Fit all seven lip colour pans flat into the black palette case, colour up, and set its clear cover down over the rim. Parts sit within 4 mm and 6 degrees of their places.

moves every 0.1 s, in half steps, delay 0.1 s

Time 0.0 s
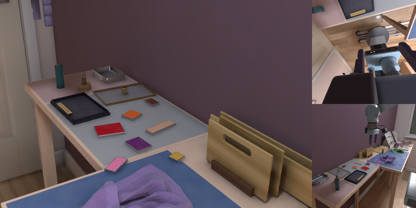C524 R430553492500600500554500416072e385471432

hold
R507506491500498500500
R519516476500494500488
R534528462500488500500
R545538450500484500483
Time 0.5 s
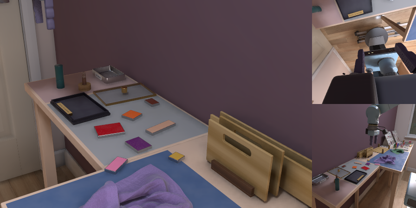C524 R433555489500600500557500418060e385471431

R554548440500482500500
R558554433500482500482
R559556429500480500500
R559558429500480500500
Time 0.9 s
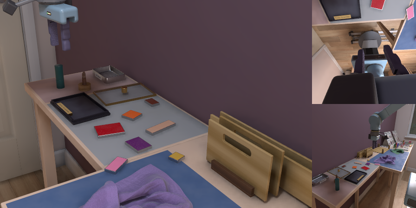C524 R445566475499600500568501427037e391472431

R562560428501480498500
R561560432501480498500
R558562433500480500500
R561566432498480499500
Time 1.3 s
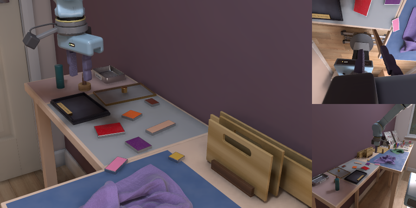C524 R458580460500600501579501438036e401475431

R558566435500480500500
R555570437501482498500
R552572442501484498500
R546572447500484500500
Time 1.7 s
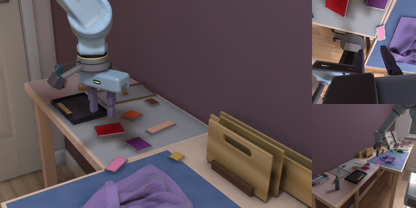C524 R470595445500600500587500450036e417482430

R535566458500488500500
R522556475501492498500
R509536490
R504520495
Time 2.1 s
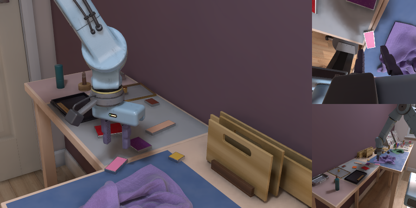C524 R477608437500600500591500458036e430490427

R501510498
hold
hold
hold
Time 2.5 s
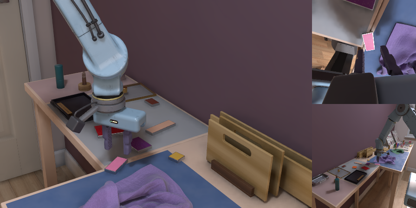C524 R477610437500600500591500458036e432492427

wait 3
R500514500
R498528499
R498532499
R498530499
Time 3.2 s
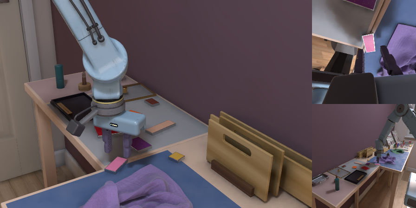C524 R477613437500600500591500458036e434493427

R500526500
R500518500
R500510500
R502504499
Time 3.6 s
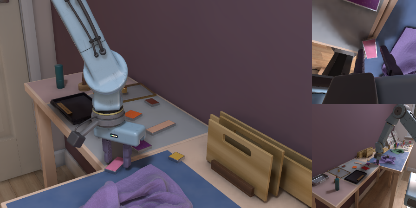C524 R477619437500600500591500458036e437497428

hold
hold
R500500500499500502490
hold
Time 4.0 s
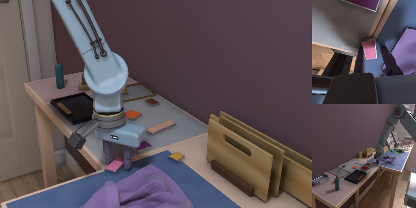C524 R477619437500600500591500458036e438497428

hold
hold
R500500500500500500497
hold
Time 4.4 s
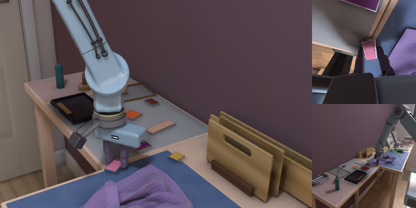C524 R477619437499600500591501458027e438497428

hold
hold
R498488501
R496476507500502500500
R483470531500506500500
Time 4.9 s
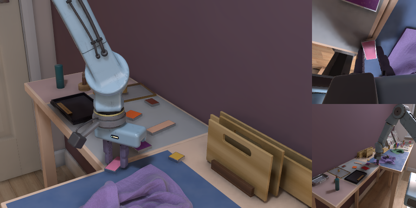C524 R477618437499600500591501458027e437497428

R469468558499510502500
R457474579501514502500
R452482590503516503500
R448488596503518505500
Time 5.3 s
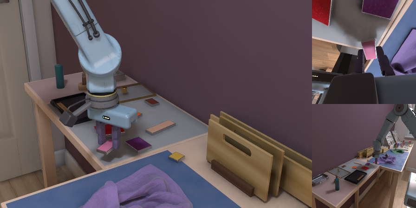C524 R471612448499600501587502451027e430492434

R449490594501518504500
R448492596501516502500e460500559
R451496594503516503500e461502556
R451498594503518505500
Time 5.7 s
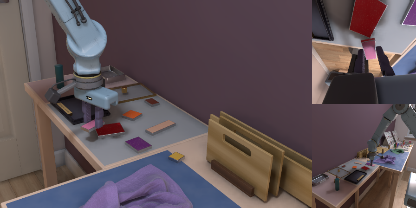C524 R460609469496600502580504440027e421491447

R449498594503518505500
R448498596503516503500
R449500594503516503500
R451500594503518503500
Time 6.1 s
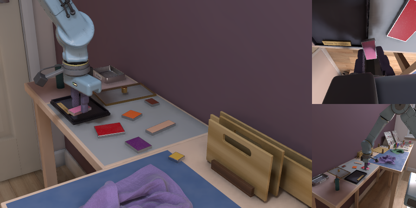C524 R449609490494600505571508430027e413493458

R451502594503518503500
R452504590503516503500
R456508583503514503500
R465512565504512501500
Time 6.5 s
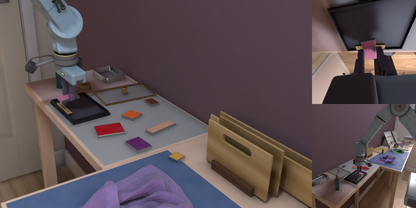C524 R438610511493599508561511422027e406497468

R475516545502508501500
R488514521502504501500
R498510508
hold
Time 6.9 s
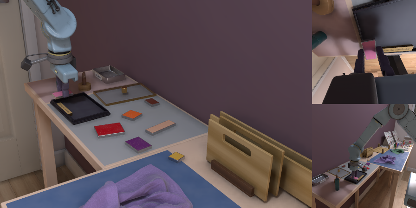C524 R433613522493599511556513418027e403501475

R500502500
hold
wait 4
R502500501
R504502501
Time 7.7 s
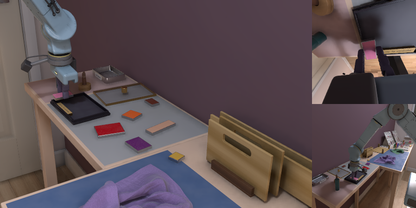C524 R433613522493599511556513418027e403501475

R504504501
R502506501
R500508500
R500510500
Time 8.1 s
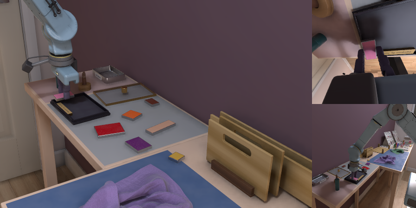C524 R433614522493599511556513418027e403502475

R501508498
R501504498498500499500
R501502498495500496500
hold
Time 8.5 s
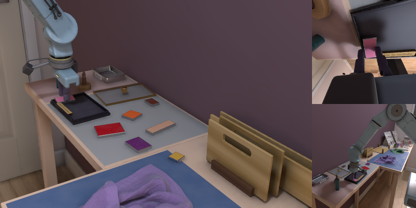C524 R434615522493599510556512418024e404503476

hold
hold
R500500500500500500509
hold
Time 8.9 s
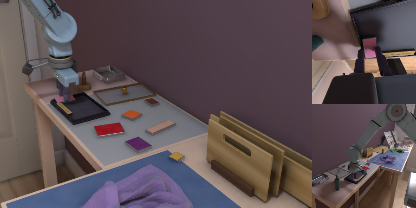C524 R434616521494599509556510418024e402503477

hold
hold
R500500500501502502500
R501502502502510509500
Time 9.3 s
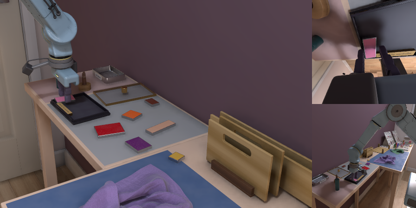C524 R433616521494599509556510418033e402503477

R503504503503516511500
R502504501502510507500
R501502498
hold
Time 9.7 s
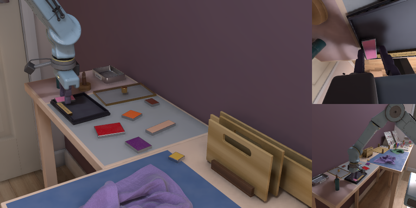C524 R434616522489599511549515414033e405504476

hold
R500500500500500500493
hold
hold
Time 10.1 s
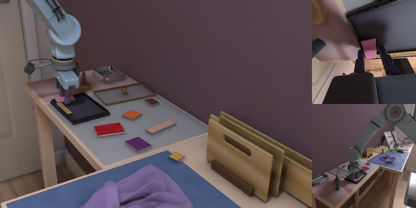C524 R434617522489599511549515414029e406504476

R500500500500500500497
hold
hold
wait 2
R498500499497496495500
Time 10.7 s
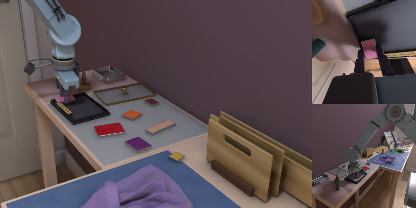C524 R434617522489599511549515414027e406504476

R496502499494490492500
R494502500491488489500
R496502501487492486500
R494500500489496487500
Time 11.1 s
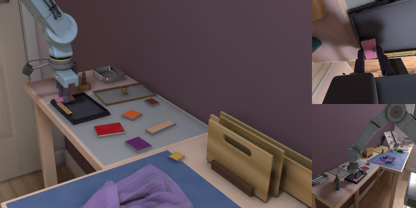C524 R433617522495600505555507417027e402504478

R496500499490498491500
R499502498493500494500
R500502500
hold
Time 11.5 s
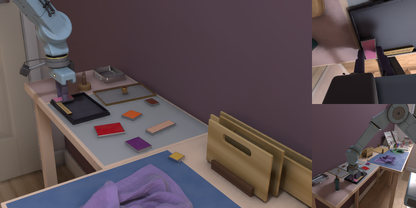C524 R432617521502600499556498417027e395505482

R500500500
R500500500500500500505
R499500502
R498500501
R498500501
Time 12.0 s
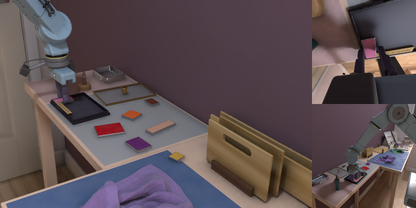C524 R432617522502600499556498417032e395505482

hold
hold
hold
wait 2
R504490501
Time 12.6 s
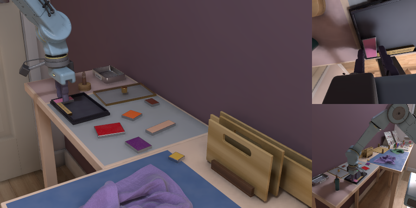C524 R432617522502600499556498417032e395505482

R510480501500500500506
R533476501
R560476502500500500512
R581482502
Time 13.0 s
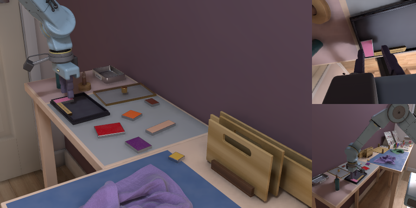C524 R437613522502600499556498417040e396504481

R591486501502500501506
R595492502
R595494504
R593496503499502502500
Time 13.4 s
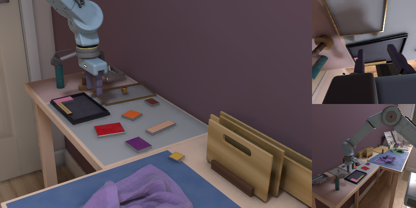C524 R457610522501600499556499417050e407508479

R595498502
R595500502
R595502504
R589504502
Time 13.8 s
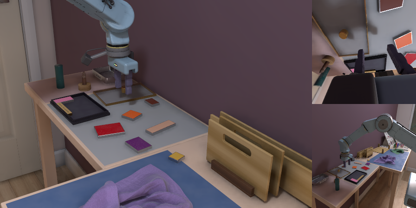C524 R478609523500600499556499417050e420518479

R583508501
R564514501502502499500
R541518501
R520514502
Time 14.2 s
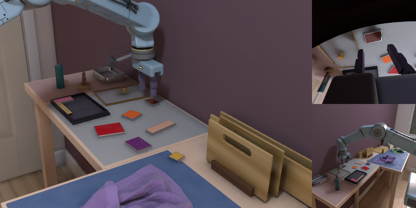C524 R493612523500600500555499417050e431531477

R508510500500500500500
hold
hold
hold
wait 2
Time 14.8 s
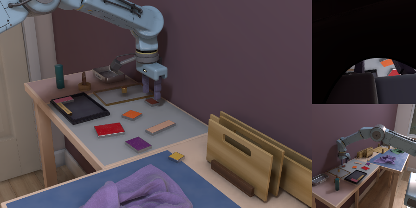C524 R495613523500600500555500417050e434535477

R498516501
R498530501
R498528501
R500516500
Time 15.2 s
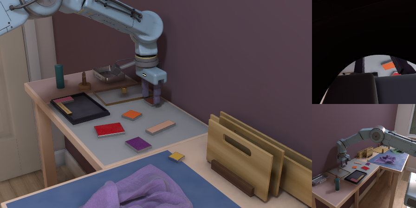C524 R495617523500600500555499417050e434536478

R502508499
hold
R501502498
R501500498500498500490
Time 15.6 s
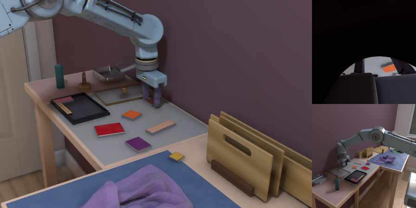C524 R495619523500600500555499417050e434538478

R500500500
hold
hold
R500500500500500500497
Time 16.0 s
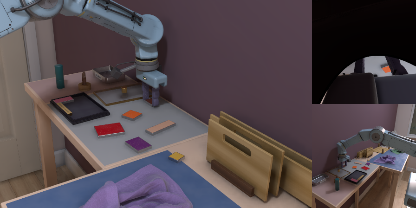C524 R495619523500600500556499417041e434538478

hold
hold
hold
R498488499
R492474498500494500500
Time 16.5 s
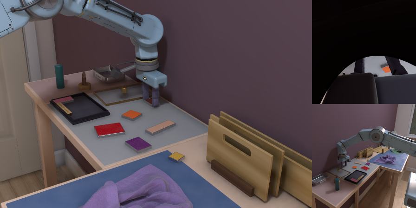C524 R495619523500600500556500417041e434538478

R469466493500476500500
R443466488500456500500
R425472485500442500500
R416482481500436500500
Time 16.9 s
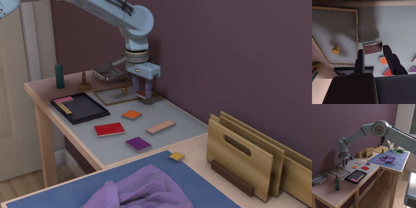C524 R486612521501600500574500433041e430527476

R414490480500434500500
R412492479500434500500
R414494480500434500500e466446482
R414496480498434499500
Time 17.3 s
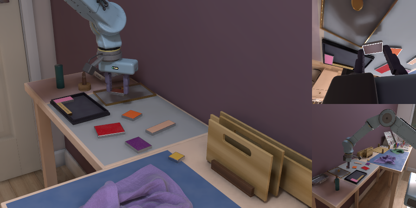C524 R467610517500600500597500476041e422511471

R414500480498432499500
R416502481499434502500
R418504481499438502500
R422508482500442500500
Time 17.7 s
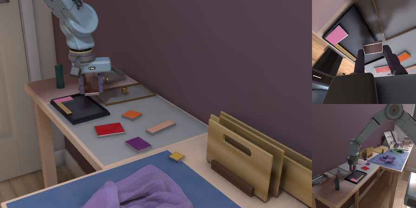C524 R447610512500600500595500532041e415500466

R439512487500454500500
R459516491500468500500
R478516496500482500500
R490512497
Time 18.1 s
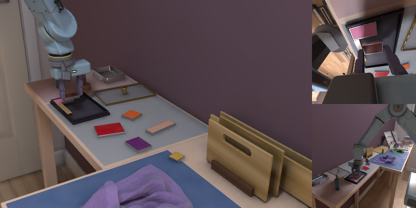C524 R437613510501600500583500555041e413498465

hold
R500502500
hold
hold
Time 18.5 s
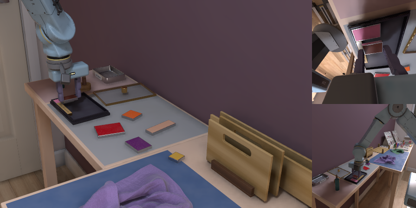C524 R436614510501600500583500556041e413499466

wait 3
R500504500
R502508501
R502510501
R500510500
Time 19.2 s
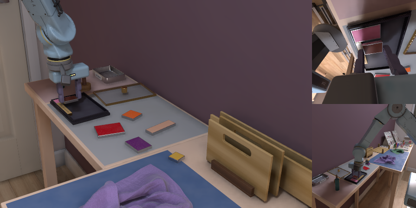C524 R437615510501600500583500556041e413499466

R498510499
R498508499
R498504501
R498502501
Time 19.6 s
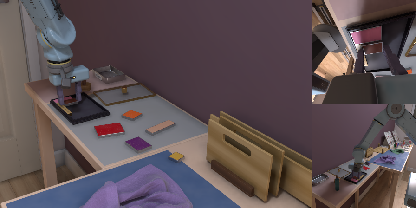C524 R436617510501600500583500556041e414500467

hold
R498500499
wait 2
R498500499499500502505
R499500498
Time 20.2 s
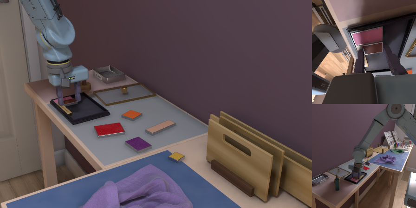C524 R436617510501600500583500556041e413500468

hold
hold
hold
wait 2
R502488501500502500500
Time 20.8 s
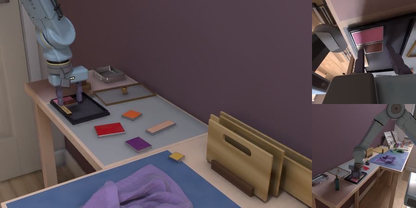C524 R436617510500600500583500556046e414501467

R509478498500506500500
R531474494500522500500
R555476489500542500503
R570480487500552500500
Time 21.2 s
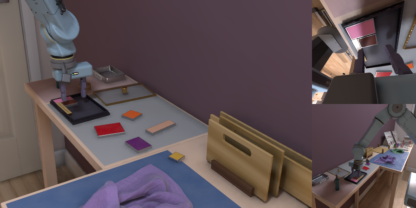C524 R440613509500600500589500545046e414499465

R577486484500558500503
R579492485500560500500
R579494485500560500500
R577496484498560499500
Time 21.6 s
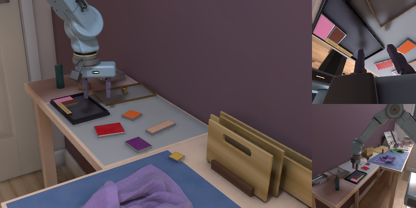C524 R457610505500600500600500502049e418500463

R577500484498560499500
R575504484501556498500
R570506487501552498500
R557512489500542500500
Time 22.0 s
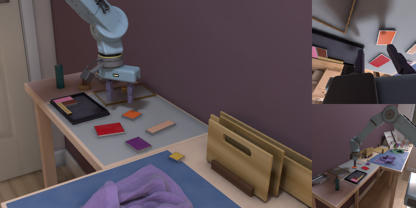C524 R474610502500600500591500459049e424505464

R540518492500528500500
R520516495500516500500
R504510499
R500506500
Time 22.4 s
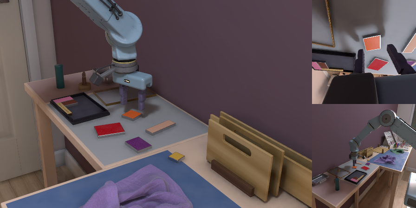C524 R481613500500600500582500443049e428511465

hold
hold
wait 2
R500514500
R498528499
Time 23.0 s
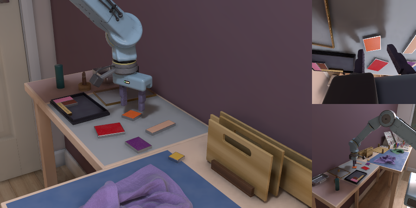C524 R481613500500600500582500443049e428511466

R500528500
R500518500
R500510500
R501504498
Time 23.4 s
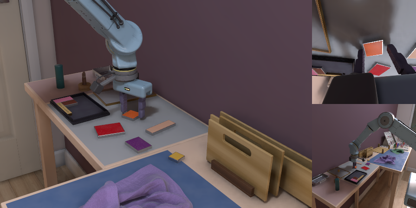C524 R481619500500600500582500443049e430514467

hold
hold
R500500500501500498490
hold
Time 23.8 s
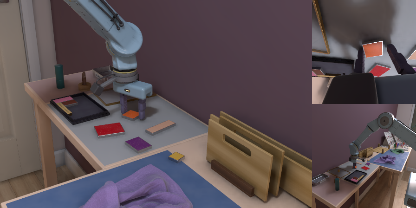C524 R481619500500600500582500443049e430514467

R499500502500500500500
R501500502500500500497
R500500500
hold
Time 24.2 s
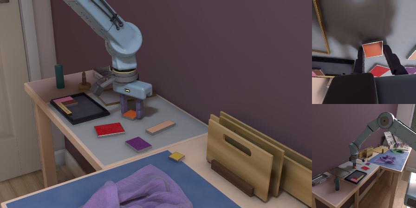C524 R481619500501600500582499443041e430514467

hold
hold
R500488500
R494474500500502500500e485486502
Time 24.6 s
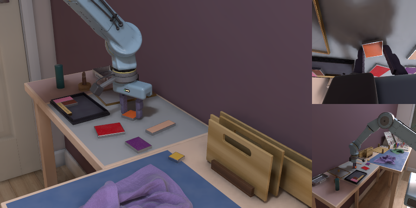C524 R481619500501600500582499443041e430514467

R469462498499508502500
R443458496501516502500
R417466493501526502500
R401480491501530502500
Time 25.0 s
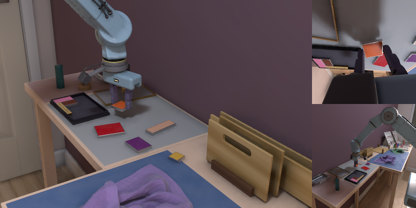C524 R473611499500600501577501436041e424507466

R396494492501530502500
R405502492501528502500
R427512494501522502500
R452518495501514502500
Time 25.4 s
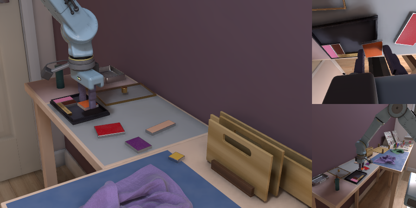C524 R451610498499600503560503420041e411497466

R478518498501508502500
R494514500500502500500
hold
hold
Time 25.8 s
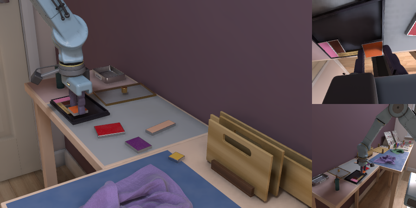C524 R447613497498600503556504417041e409497467

hold
R500500500
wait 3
R500504500
R500510500
R498512499
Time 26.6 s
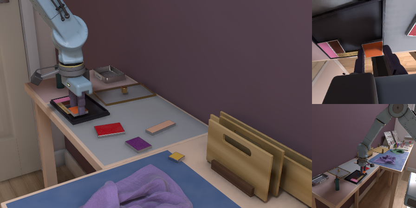C524 R447614497498600503557503418041e409498467

R498508499
R501504498
hold
R501502498498502499500
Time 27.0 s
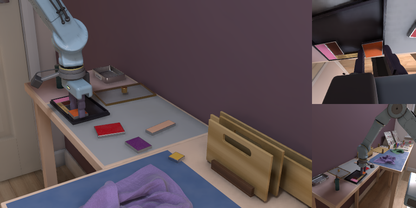C524 R447616497498600503557503418041e410498468

R500504500497502497500
R500506500495500496500
R500504500
R498502499
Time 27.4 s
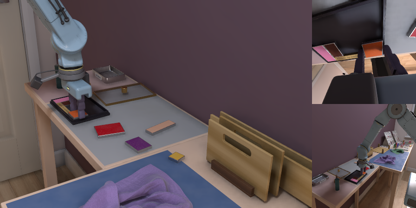C524 R447617497500600500556500417041e408499470

hold
R498500499
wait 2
R498500501500500500505
hold
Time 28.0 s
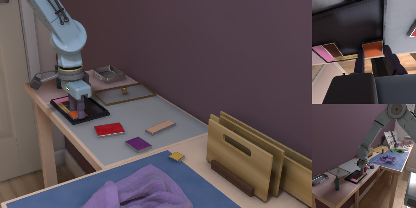C524 R446617497500600500556500417041e408499470

hold
hold
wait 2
R502490499
R508480494500500500506
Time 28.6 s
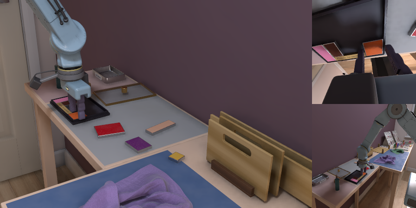C524 R446617497500600500556500417046e408499470

R526474480500498500500
R546474463500498500512
R562480449500498500500
R571486441500498500506
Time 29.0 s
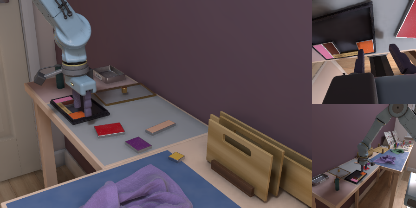C524 R451612493500600500557500418058e410497466

R575492440498496499500
R575494440
R576496438500496500500
R574500438e544510469
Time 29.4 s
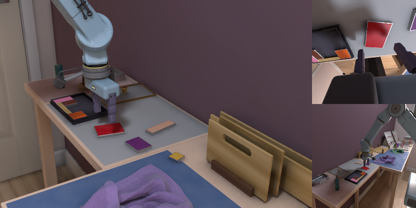C524 R467609480500600499559499419064e419497458

R570504443500498500500
R562508449500498500500
R549512458501498498500
R533516472
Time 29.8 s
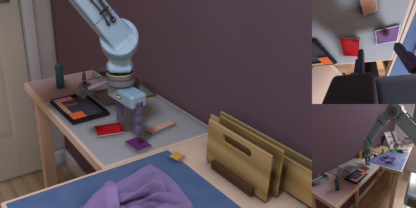C524 R482610467500600500561500420064e429500451

R516516488
R505512495
R500506500
hold
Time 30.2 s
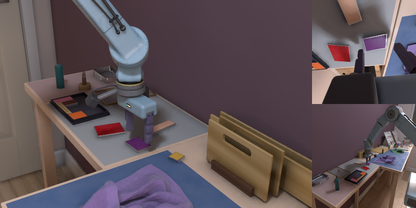C524 R487613463500600500561500421064e433503449

hold
hold
hold
R500514500500498500500
R500526500
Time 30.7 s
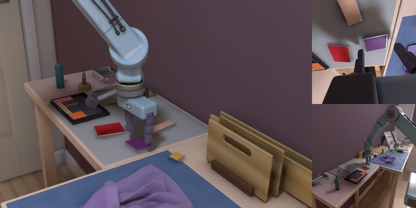C524 R487614463501600500561499421064e433503449

R500528500499500502500
R500518500
R500510500
R501504498
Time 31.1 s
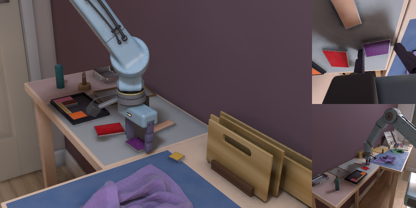C524 R487619463500600499561500421064e436506450

hold
R500500500500500500490
hold
hold
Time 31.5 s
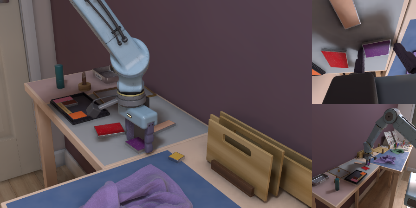C524 R487619463500600500561500421059e436506450

hold
R500500500500500500497
hold
hold
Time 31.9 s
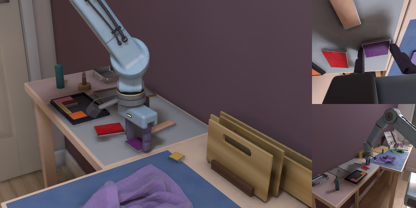C524 R487619463500600500561500421055e436506450

R499488502
R496478505
R482468526501500498500
R466466548
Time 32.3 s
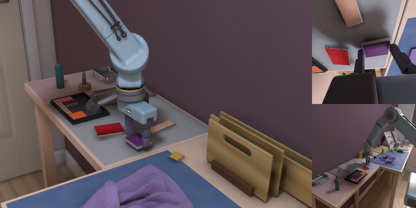C524 R486616464500600500561500421055e435504450

R451472569501502498500
R447482578502504499500
R443488584503502497500
R441490583
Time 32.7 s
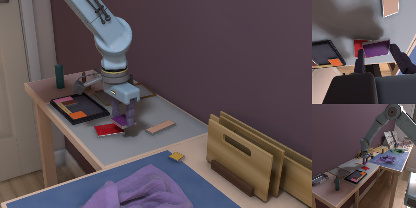C524 R476610479502600501560500420055e425500456

R441494585501502498500
R443496586503504497500
R441498583
R442500581502502499500
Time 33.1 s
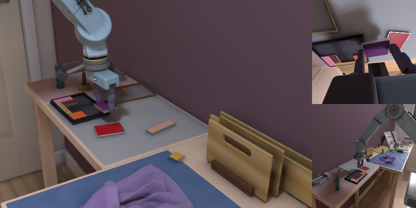C524 R463609498504600503559500419055e415499466

R441502583503502497500
R441502585e445516547
R444504580501502498500e450520546
R450508573501502498500e458522538
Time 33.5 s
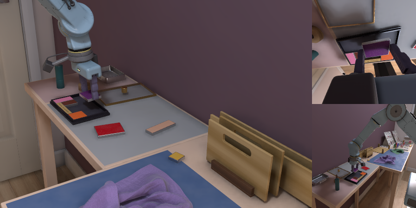C524 R449610519506600504557499418055e401503478

R461512556502502499500
R472516540502502499500
R486514519
R496510507
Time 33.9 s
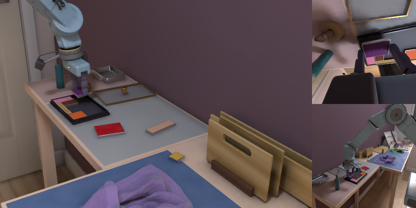C524 R443613528507600505556500417055e397507483

R500506500
hold
hold
hold
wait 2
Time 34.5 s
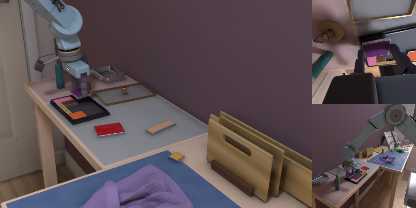C524 R443613528507600505556500417055e397507483

hold
R502504501
R502510501
R500512500
R498510499
hold
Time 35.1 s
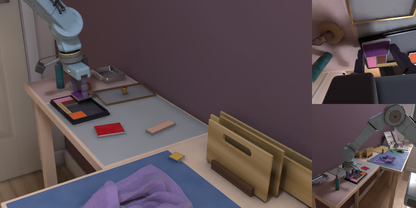C524 R443615528507600505556500417055e397508483

R498502499498500499500
R500502500495500505500
R500504500493500509500
R502506499493500509500
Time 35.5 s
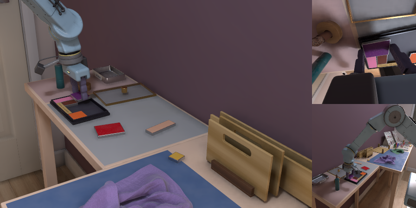C524 R443616528505600502556499417055e398510484

R500504500496500507500
R499502502
R499500504499500502500
hold
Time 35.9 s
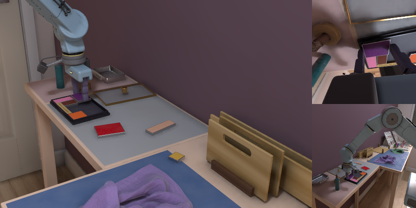C524 R443617528501600500556499417055e400511485

hold
hold
R498500501500500500505
hold
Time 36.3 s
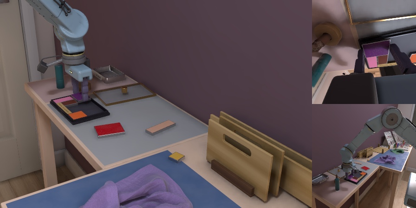C524 R443617528501600500556499417055e400512485

hold
hold
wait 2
R502490499
R508480494
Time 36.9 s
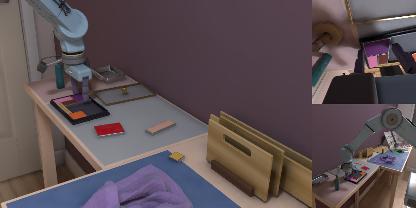C524 R442617529501600500556499417060e400512485

R529476479500498500500
R550478462500496500492
R568482451500496500500
R573486446500494500486
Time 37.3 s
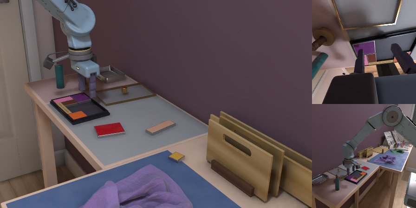C524 R450612523501600500558499418053e403509481

R578490443500494500500
R579494439500494500491
R577496441500494500500
R577496441500496500500
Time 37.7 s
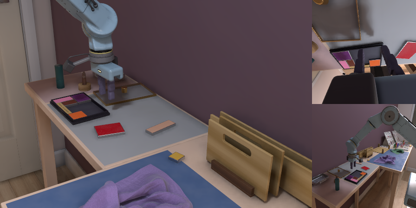C524 R467610510500600500562500421036e414507474

R579498441500496500500
R578500443500494500500
R577500441500494500500
R576500443500496500500
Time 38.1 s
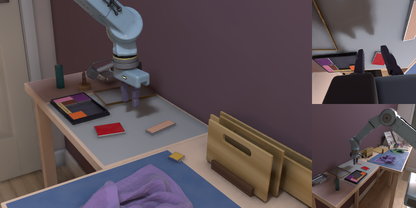C524 R484609497500600500565500424036e425509466

R573504446500496500500
R568510449500496500500
R553512459501496498500e532522484
R534516474
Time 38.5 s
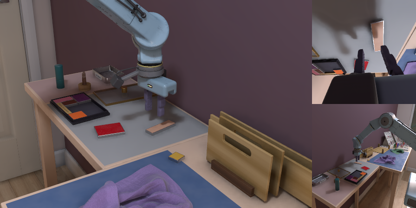C524 R499611485500600500567500426036e436514459

R516514488500498500500
R505512495
hold
hold
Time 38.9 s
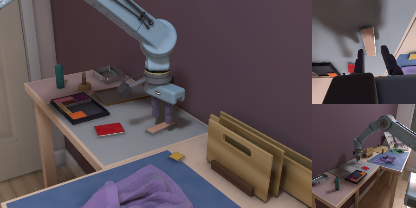C524 R503613482500600500568500427036e440517458

hold
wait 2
R500514500
R501528498500502500500
R501528498
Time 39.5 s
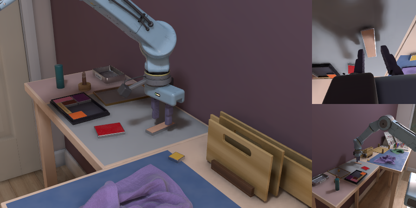C524 R502615482500600500568500427036e440517458

R500518500
R500508500
R502504499
hold
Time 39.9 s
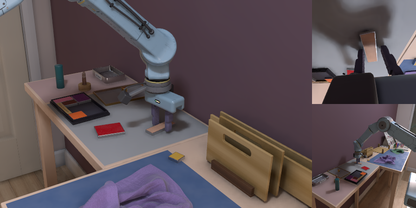C524 R503619482500600500568500426036e441520459

R500500500500500500489
R500500500
hold
hold
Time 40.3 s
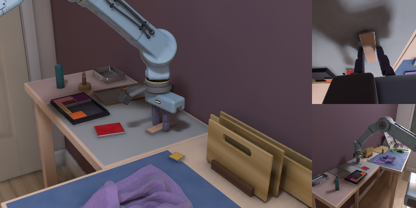C524 R503619482500600500568500426027e441520459

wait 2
R498490499
R493478502
R475468516501502498500
R453464528501504498500
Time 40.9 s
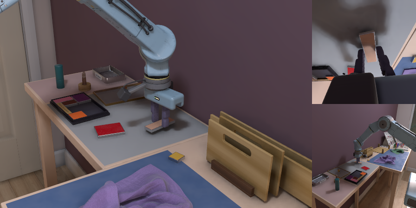C524 R502616482500600500567500426027e440518458

R431470539500504500500
R419480544500506500500
R414488546501506498500
R414490546501506498500
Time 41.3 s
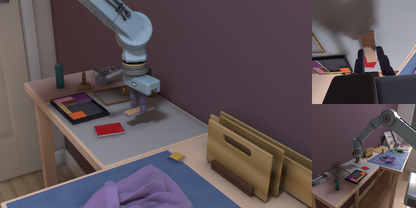C524 R486610491501600500564499423027e430510462

R414494546501506498500
R414498548501506498500
R412500548502506501500
R414502546502506501500
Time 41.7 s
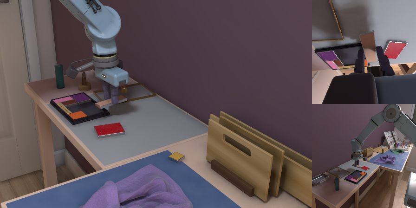C524 R467609502503600501560499420027e417504468

R417504545501506498500
R424508541501504498500
R443512532500504500500
R461516520
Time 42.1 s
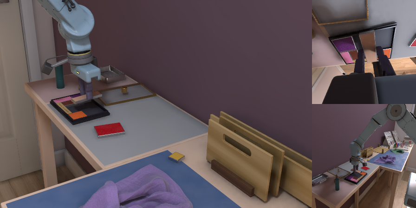C524 R450610511504600502557499418027e405501474

R481516509
R493512504502500501500
hold
hold
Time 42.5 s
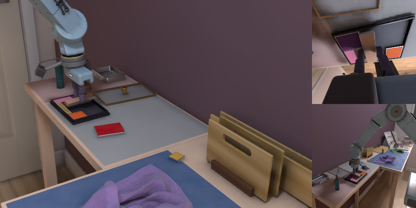C524 R446613513504600502556500417027e403503476

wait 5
R502504501
R502510501498502499500
R500512500
R500510500
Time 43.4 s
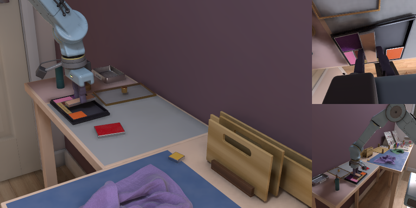C524 R447614513504600502556499417027e403503477

R501504498
R499502498
R498502499499500502500
R500506500499500504500
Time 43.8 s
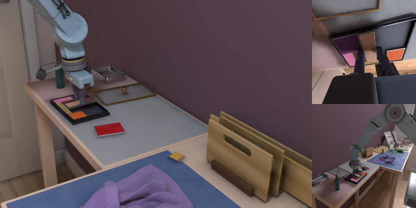C524 R446616513504600501556499417027e403504477

R500506500496500505500
R500504500
R499502502
R498502501
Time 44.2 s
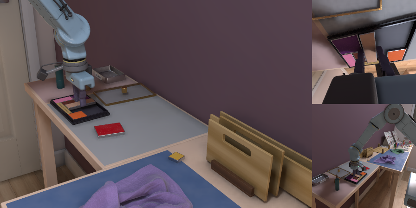C524 R447617513501600500556499417027e404505478

hold
hold
hold
R499500502499500502505
R499500504
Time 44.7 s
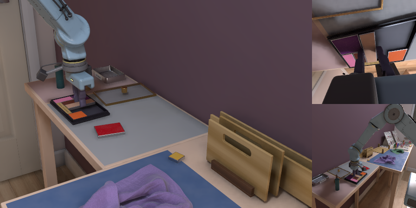C524 R446617513501600500556499417027e404506478

R499500502500500500500
hold
hold
hold
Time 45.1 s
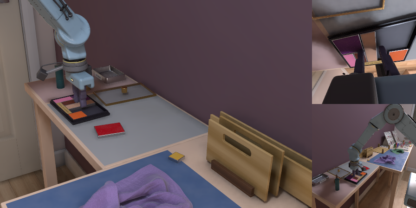C524 R446617514501600500556499417032e404506478

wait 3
R503490497
R509480490500498500500e494488492
R527476470500496500500
R547478451500494500503
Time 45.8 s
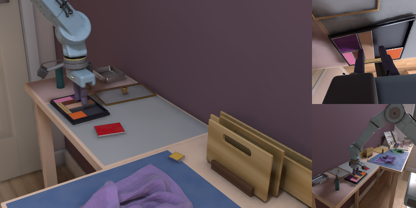C524 R447614512501600500557499418032e404504477

R564482435500494500500
R568488428500492500500
R571492424500492500500
R571492424500492500500
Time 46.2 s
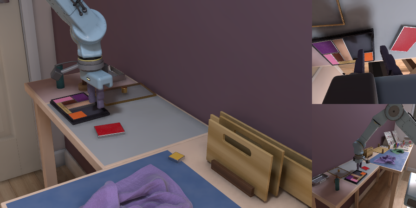C524 R461611498501600500561499421035e412501469

R571494424500492500500
R571496424500492500500
R574496423500492500500
R573498425500492500500
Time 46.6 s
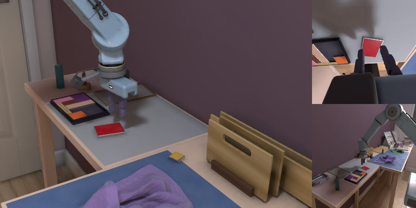C524 R477610481500600500566500425035e423500459

R571500424500492500500
R571500424500492500500
R571500424500492500500
R571502424500492500500
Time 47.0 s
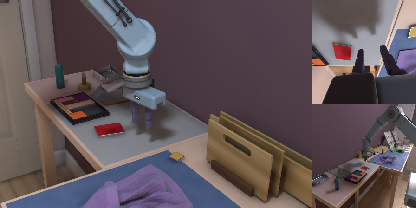C524 R492609464500600500571500429035e434503448

R568504428500492500500
R562508434500494500500e538526467
R550512448500496500500
R535514464499496498500
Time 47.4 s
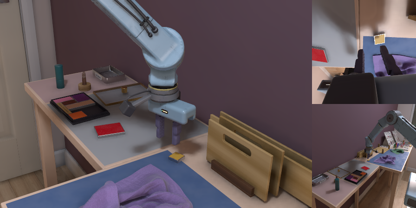C524 R506611448500600500574500433035e443508439

R518514482
R504512495500500500500
R500506500
hold
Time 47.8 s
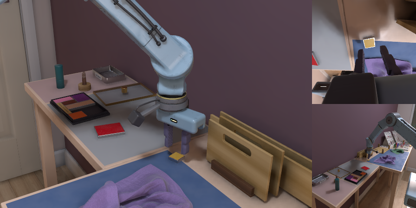C524 R510613445500600499575500434035e447511437

hold
hold
hold
R500514500
R500528500
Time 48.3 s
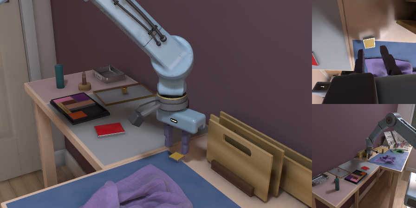C524 R510614445500600499575499434035e447511437

R500528500
R498518499
R501508498
R502504499
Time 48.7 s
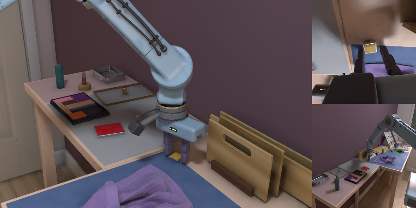C524 R510619445500600499575500434035e449514437

hold
hold
R500500500500500500491
hold
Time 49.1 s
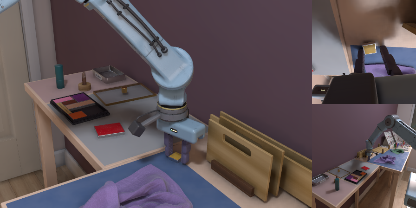C524 R510619445500600499575500434032e449514437

hold
R500500500500500500497
hold
hold
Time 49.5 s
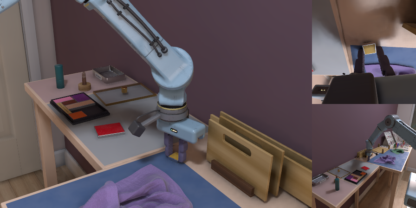C524 R510619445500600499575500434027e449514437

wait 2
R500488500
R495478505
R475470522501502498500
R454468539499504498500
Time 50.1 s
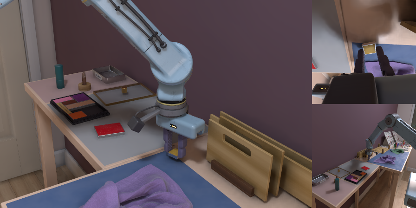C524 R508615447501600500575499433027e446511438

R439472554499506498500
R429482561498508499500
R426490564496508499500
R425492566497508497500
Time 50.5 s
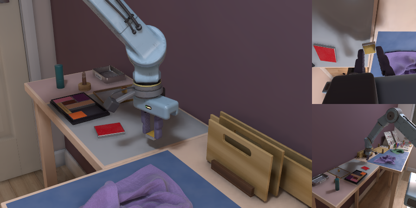C524 R495611458502600498571497430027e438504444

R423494568499508498500
R424496564498508499500
R424496564498508499500
R423498566496508499500
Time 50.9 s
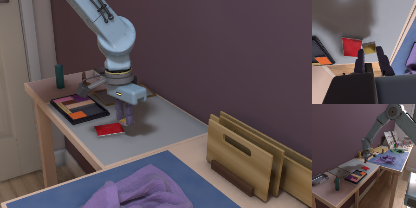C524 R479610472503600496567495426027e426499454

R423498566497508497500
R423502568499508498500
R423502566498508499500e436500549
R426504564496508499500e436504549
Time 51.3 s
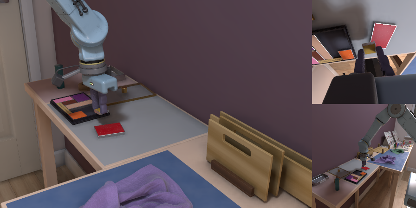C524 R462609487505600495562493422027e413497464

R426508562496508499500e442506542
R435510554498508499500e450508536
R450512544
R465514530500504500500
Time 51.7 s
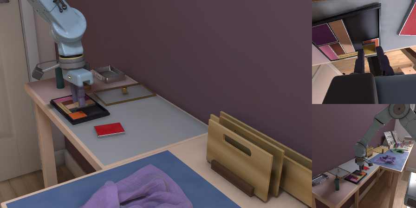C524 R447611500506600492557490418027e401499474

R481514515
R495512505
hold
hold
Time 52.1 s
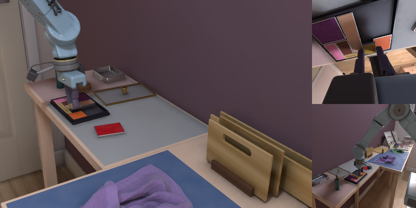C524 R444614503506600492556490418027e398501477

hold
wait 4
R499504502499500498500
R499510502
R499512502
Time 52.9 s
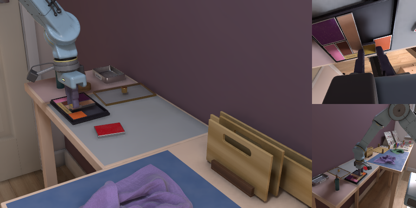C524 R443614503506599492556489418027e397501477

R500510500
hold
R499502502
R499504502505500505500
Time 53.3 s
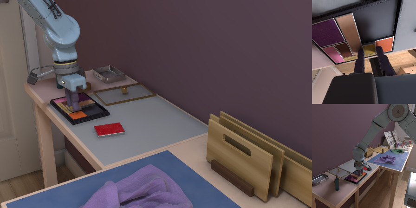C524 R443616503506599492556489418027e398502478

R499504502510498509500
R502502499512500508500
R499502498509500505500
hold
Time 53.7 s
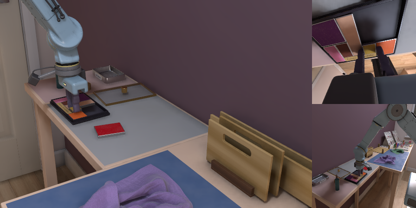C524 R444617503502600498556498417027e402501475

R498500499502500501500
R498500499
hold
hold
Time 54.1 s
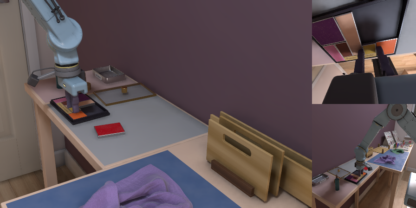C524 R443617503501600500556499417027e404501474

R499500502500500500505
hold
R498500501
hold
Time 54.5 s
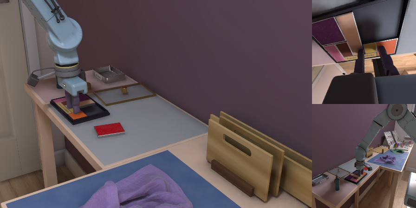C524 R443617503501600500556499417032e404501474

hold
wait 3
R502490499
R508478494500502500511
R529470479500508500500
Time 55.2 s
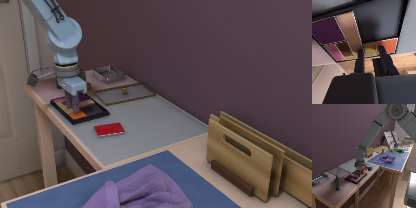C524 R443616503501600500556499417032e403500474

R550470462499514502519
R570476449499518502500
R577486441500522500515
R577496441500522500500
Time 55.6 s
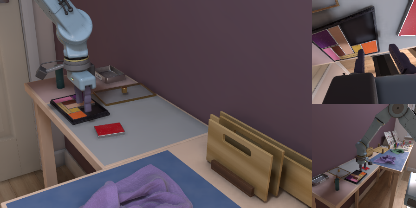C524 R455610494500600499547499411055e410497467

R571502445500520500500
R556512457500516500500
R535520472500510500500
R518518488
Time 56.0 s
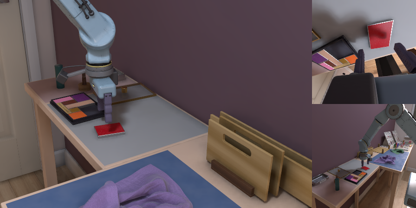C524 R469611483500600500534499406064e418500463

R505512495
R500504500
hold
hold
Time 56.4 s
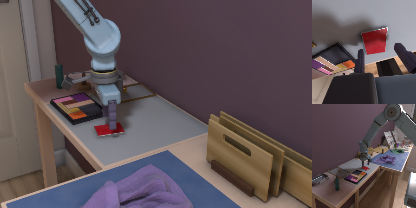C524 R470613482500600500533499406064e420501464

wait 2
R500516500
R500528500
R500528500500502500500
R498518499
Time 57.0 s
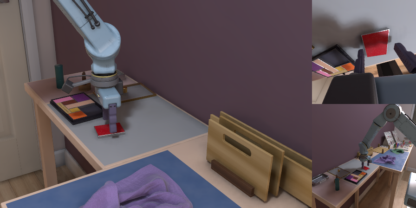C524 R470616482500600499533499406064e421503464

R501510498
hold
hold
R500500500500500500489
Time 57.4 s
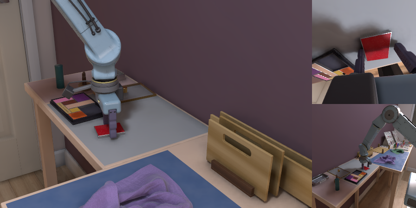C524 R470619482500600499532499405064e422504465

hold
hold
hold
hold
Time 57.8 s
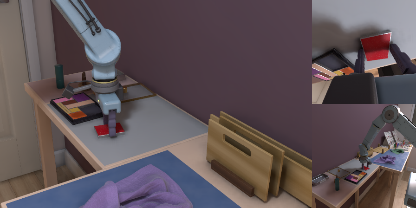C524 R470619482500600499532499405055e422504465

hold
R500488500
R499474504500506500500
R496464515501524498500
R492462529501542498500
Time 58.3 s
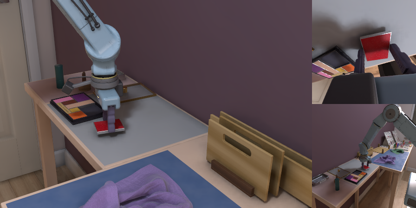C524 R470615483501600500528499404055e421503465

R487470538501556498500
R489482540501564498500
R488490542501566498500
R488494542499566498500e455522548
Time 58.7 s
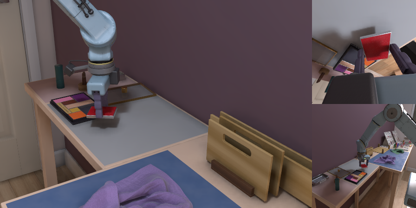C524 R468610491502600500485500401055e412502470

R488496542499564498500e455528550
R488500542499564498500
R489504539499562498500
R488508536499558498500
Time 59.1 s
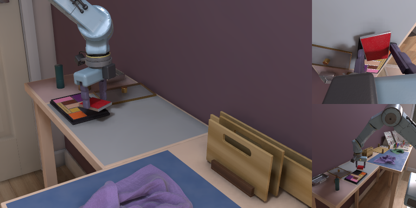C524 R465609500503600497440500420055e402508481

R489512530499548498500
R494516521500534500500
R497516510500516500500
R499514502500506500500
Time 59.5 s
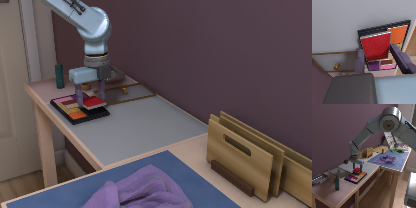C524 R463612506503600496418500443055e397514488

hold
hold
hold
hold
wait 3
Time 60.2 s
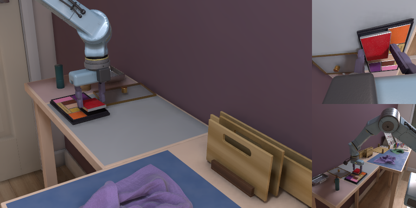C524 R463613506503600496417500444055e398516489

R500504500
R500510500
R500512500
R500510500
R499506502
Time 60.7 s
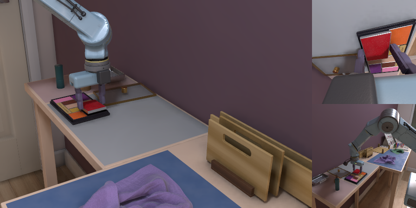C524 R463615506503600496417500444055e398517489

R499502504502500501500
R499502504504500501500
R500504500505500504500
R500504500505500504500
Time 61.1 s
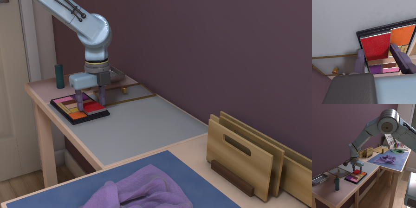C524 R463616507503600497417501444055e399517489

R500502500505500504500
R500502500
R501502498
hold
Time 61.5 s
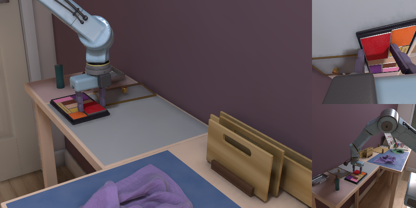C524 R463616507501600500417501444055e401516488

hold
R502500501500500500504
hold
R502500501
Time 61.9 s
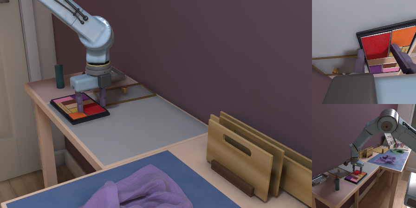C524 R463616507501600500417501444059e401516488

hold
hold
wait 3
R499488502
R504476509500496500500
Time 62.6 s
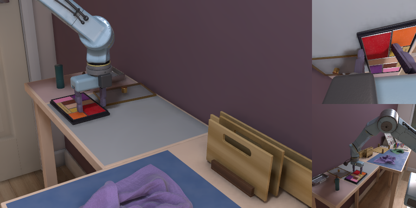C524 R464616507501600500417501444059e401516488

R514466531500488500500
R528464556500480500490
R538470577500472500500
R544478587500466500479
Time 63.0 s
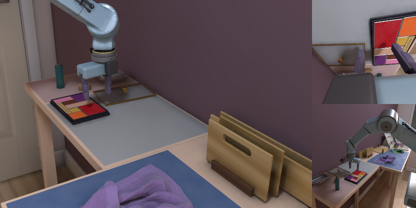C524 R468609516501600500424501435056e402516487

R544486587500466500500
R541492582500468500488
R532502563500476500500
R523512544501484498500
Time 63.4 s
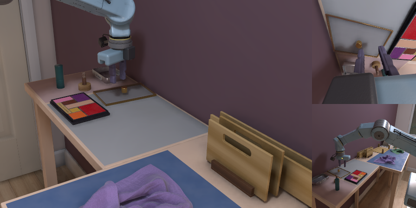C524 R477606534500600499442500418027e412529490

R512514524502490499500
R504512509
R501506502
hold
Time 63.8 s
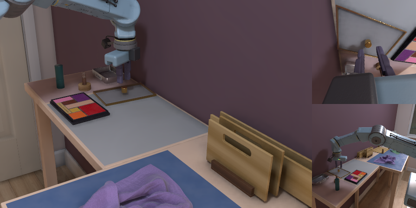C524 R479609538501600500447500415027e417536490

hold
hold
hold
R498514499
R498528499
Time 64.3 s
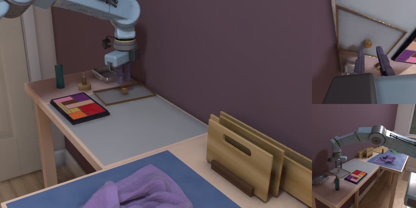C524 R479609539501600500447500415027e417537490

R498538499
R501536498
R501522498
R501508498
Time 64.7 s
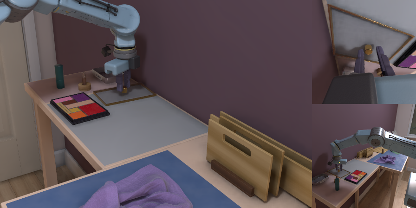C524 R479616538501600500447500415027e417540491

hold
R498500499
R498500499498500499487
R500500500
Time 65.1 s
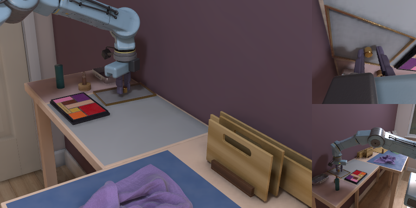C524 R479617538501600500447500415027e417540492

hold
hold
R500500500500500500495
hold
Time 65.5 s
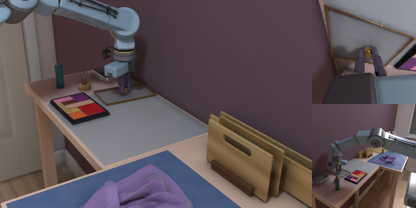C524 R479617538501600499447500415017e417540492

hold
R498488499500498500500
R495474496500492500500
R482466484500474500500
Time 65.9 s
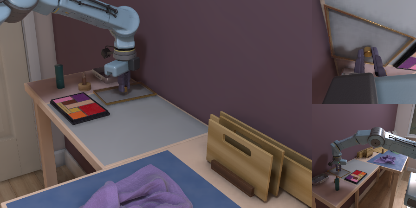C524 R479615538501600499449500414017e417540492

R468464472499454502500
R456472465499440502500
R451482459500432500500e469426479
R449488459500430500500e471434477
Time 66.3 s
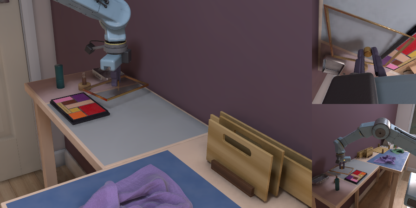C524 R471609532500600500483500401017e412526488

R451490459500428500500
R454494458500430500500
R452498457498430499500
R451500459498430499500
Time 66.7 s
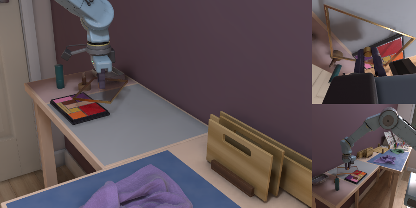C524 R459608521501600500542500409017e407509480

R451500459500430500500
R453502460499434502500
R456506463500438500500
R464512471500450500500
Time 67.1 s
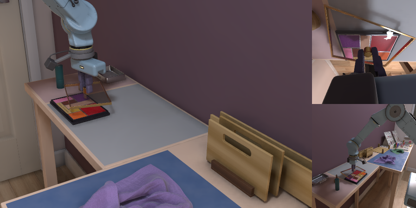C524 R450608513500600500578500437017e406502474

R475516478500464500500
R488516490498482499500
R497512497498494499500
R499506498
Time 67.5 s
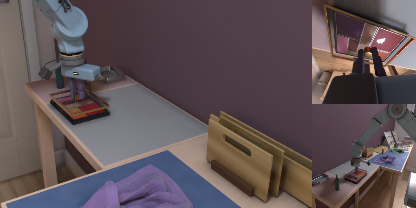C524 R445612510501600499590499457017e407500471

hold
R500500500
hold
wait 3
R502502501502500501500
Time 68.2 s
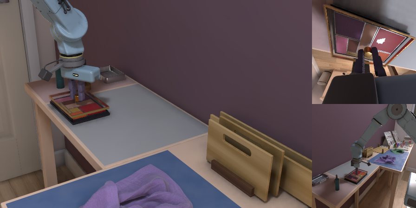C524 R445612509501600499590499457017e407500472

R502506501504500501500
R502508499
R501508498
R498508499
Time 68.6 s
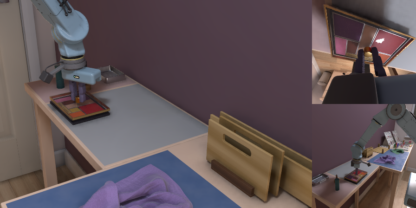C524 R446614509500600501590500457017e408501471

R498506501
R499506502
R500504500
R500502500
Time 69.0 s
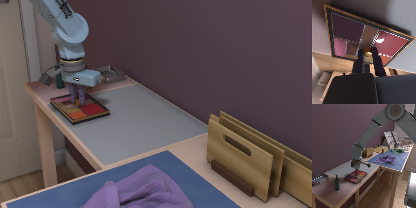C524 R446615509500600501590500457017e409502472

hold
hold
R500502500500500500510
R500502500500500500509
hold
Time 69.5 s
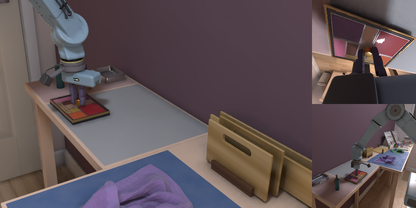C524 R445615509501600501590500457021e408502472

hold
R498494499500500500506
R496484501
R495466503
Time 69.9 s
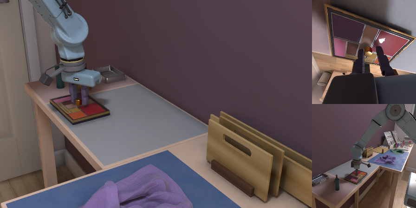C524 R445615509501600501590500457030e408502472

R499446502
R500426500
R500410500
R500412500
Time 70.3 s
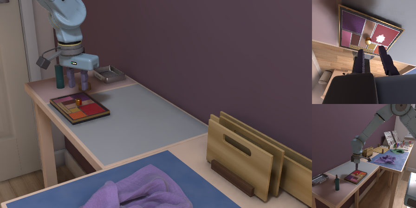C524 R445601510501600501590500456032e404496468

R502428501
R502454501
R500480500
hold
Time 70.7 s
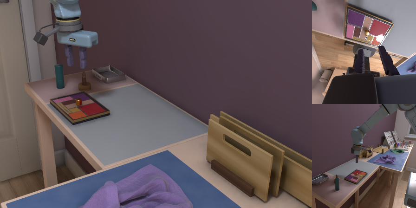C524 R445588510501600501590500456032e400489461

hold
hold
hold
hold
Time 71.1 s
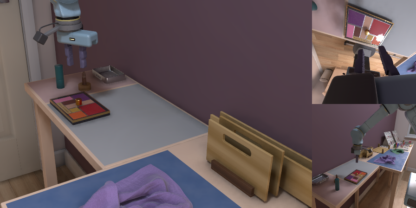C524 R445588510500600501590500457032e400489461

hold
hold
hold
hold
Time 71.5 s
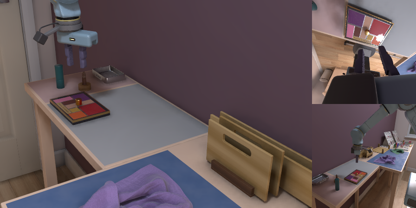C524 R445588510500600501590500457032e400489461

done
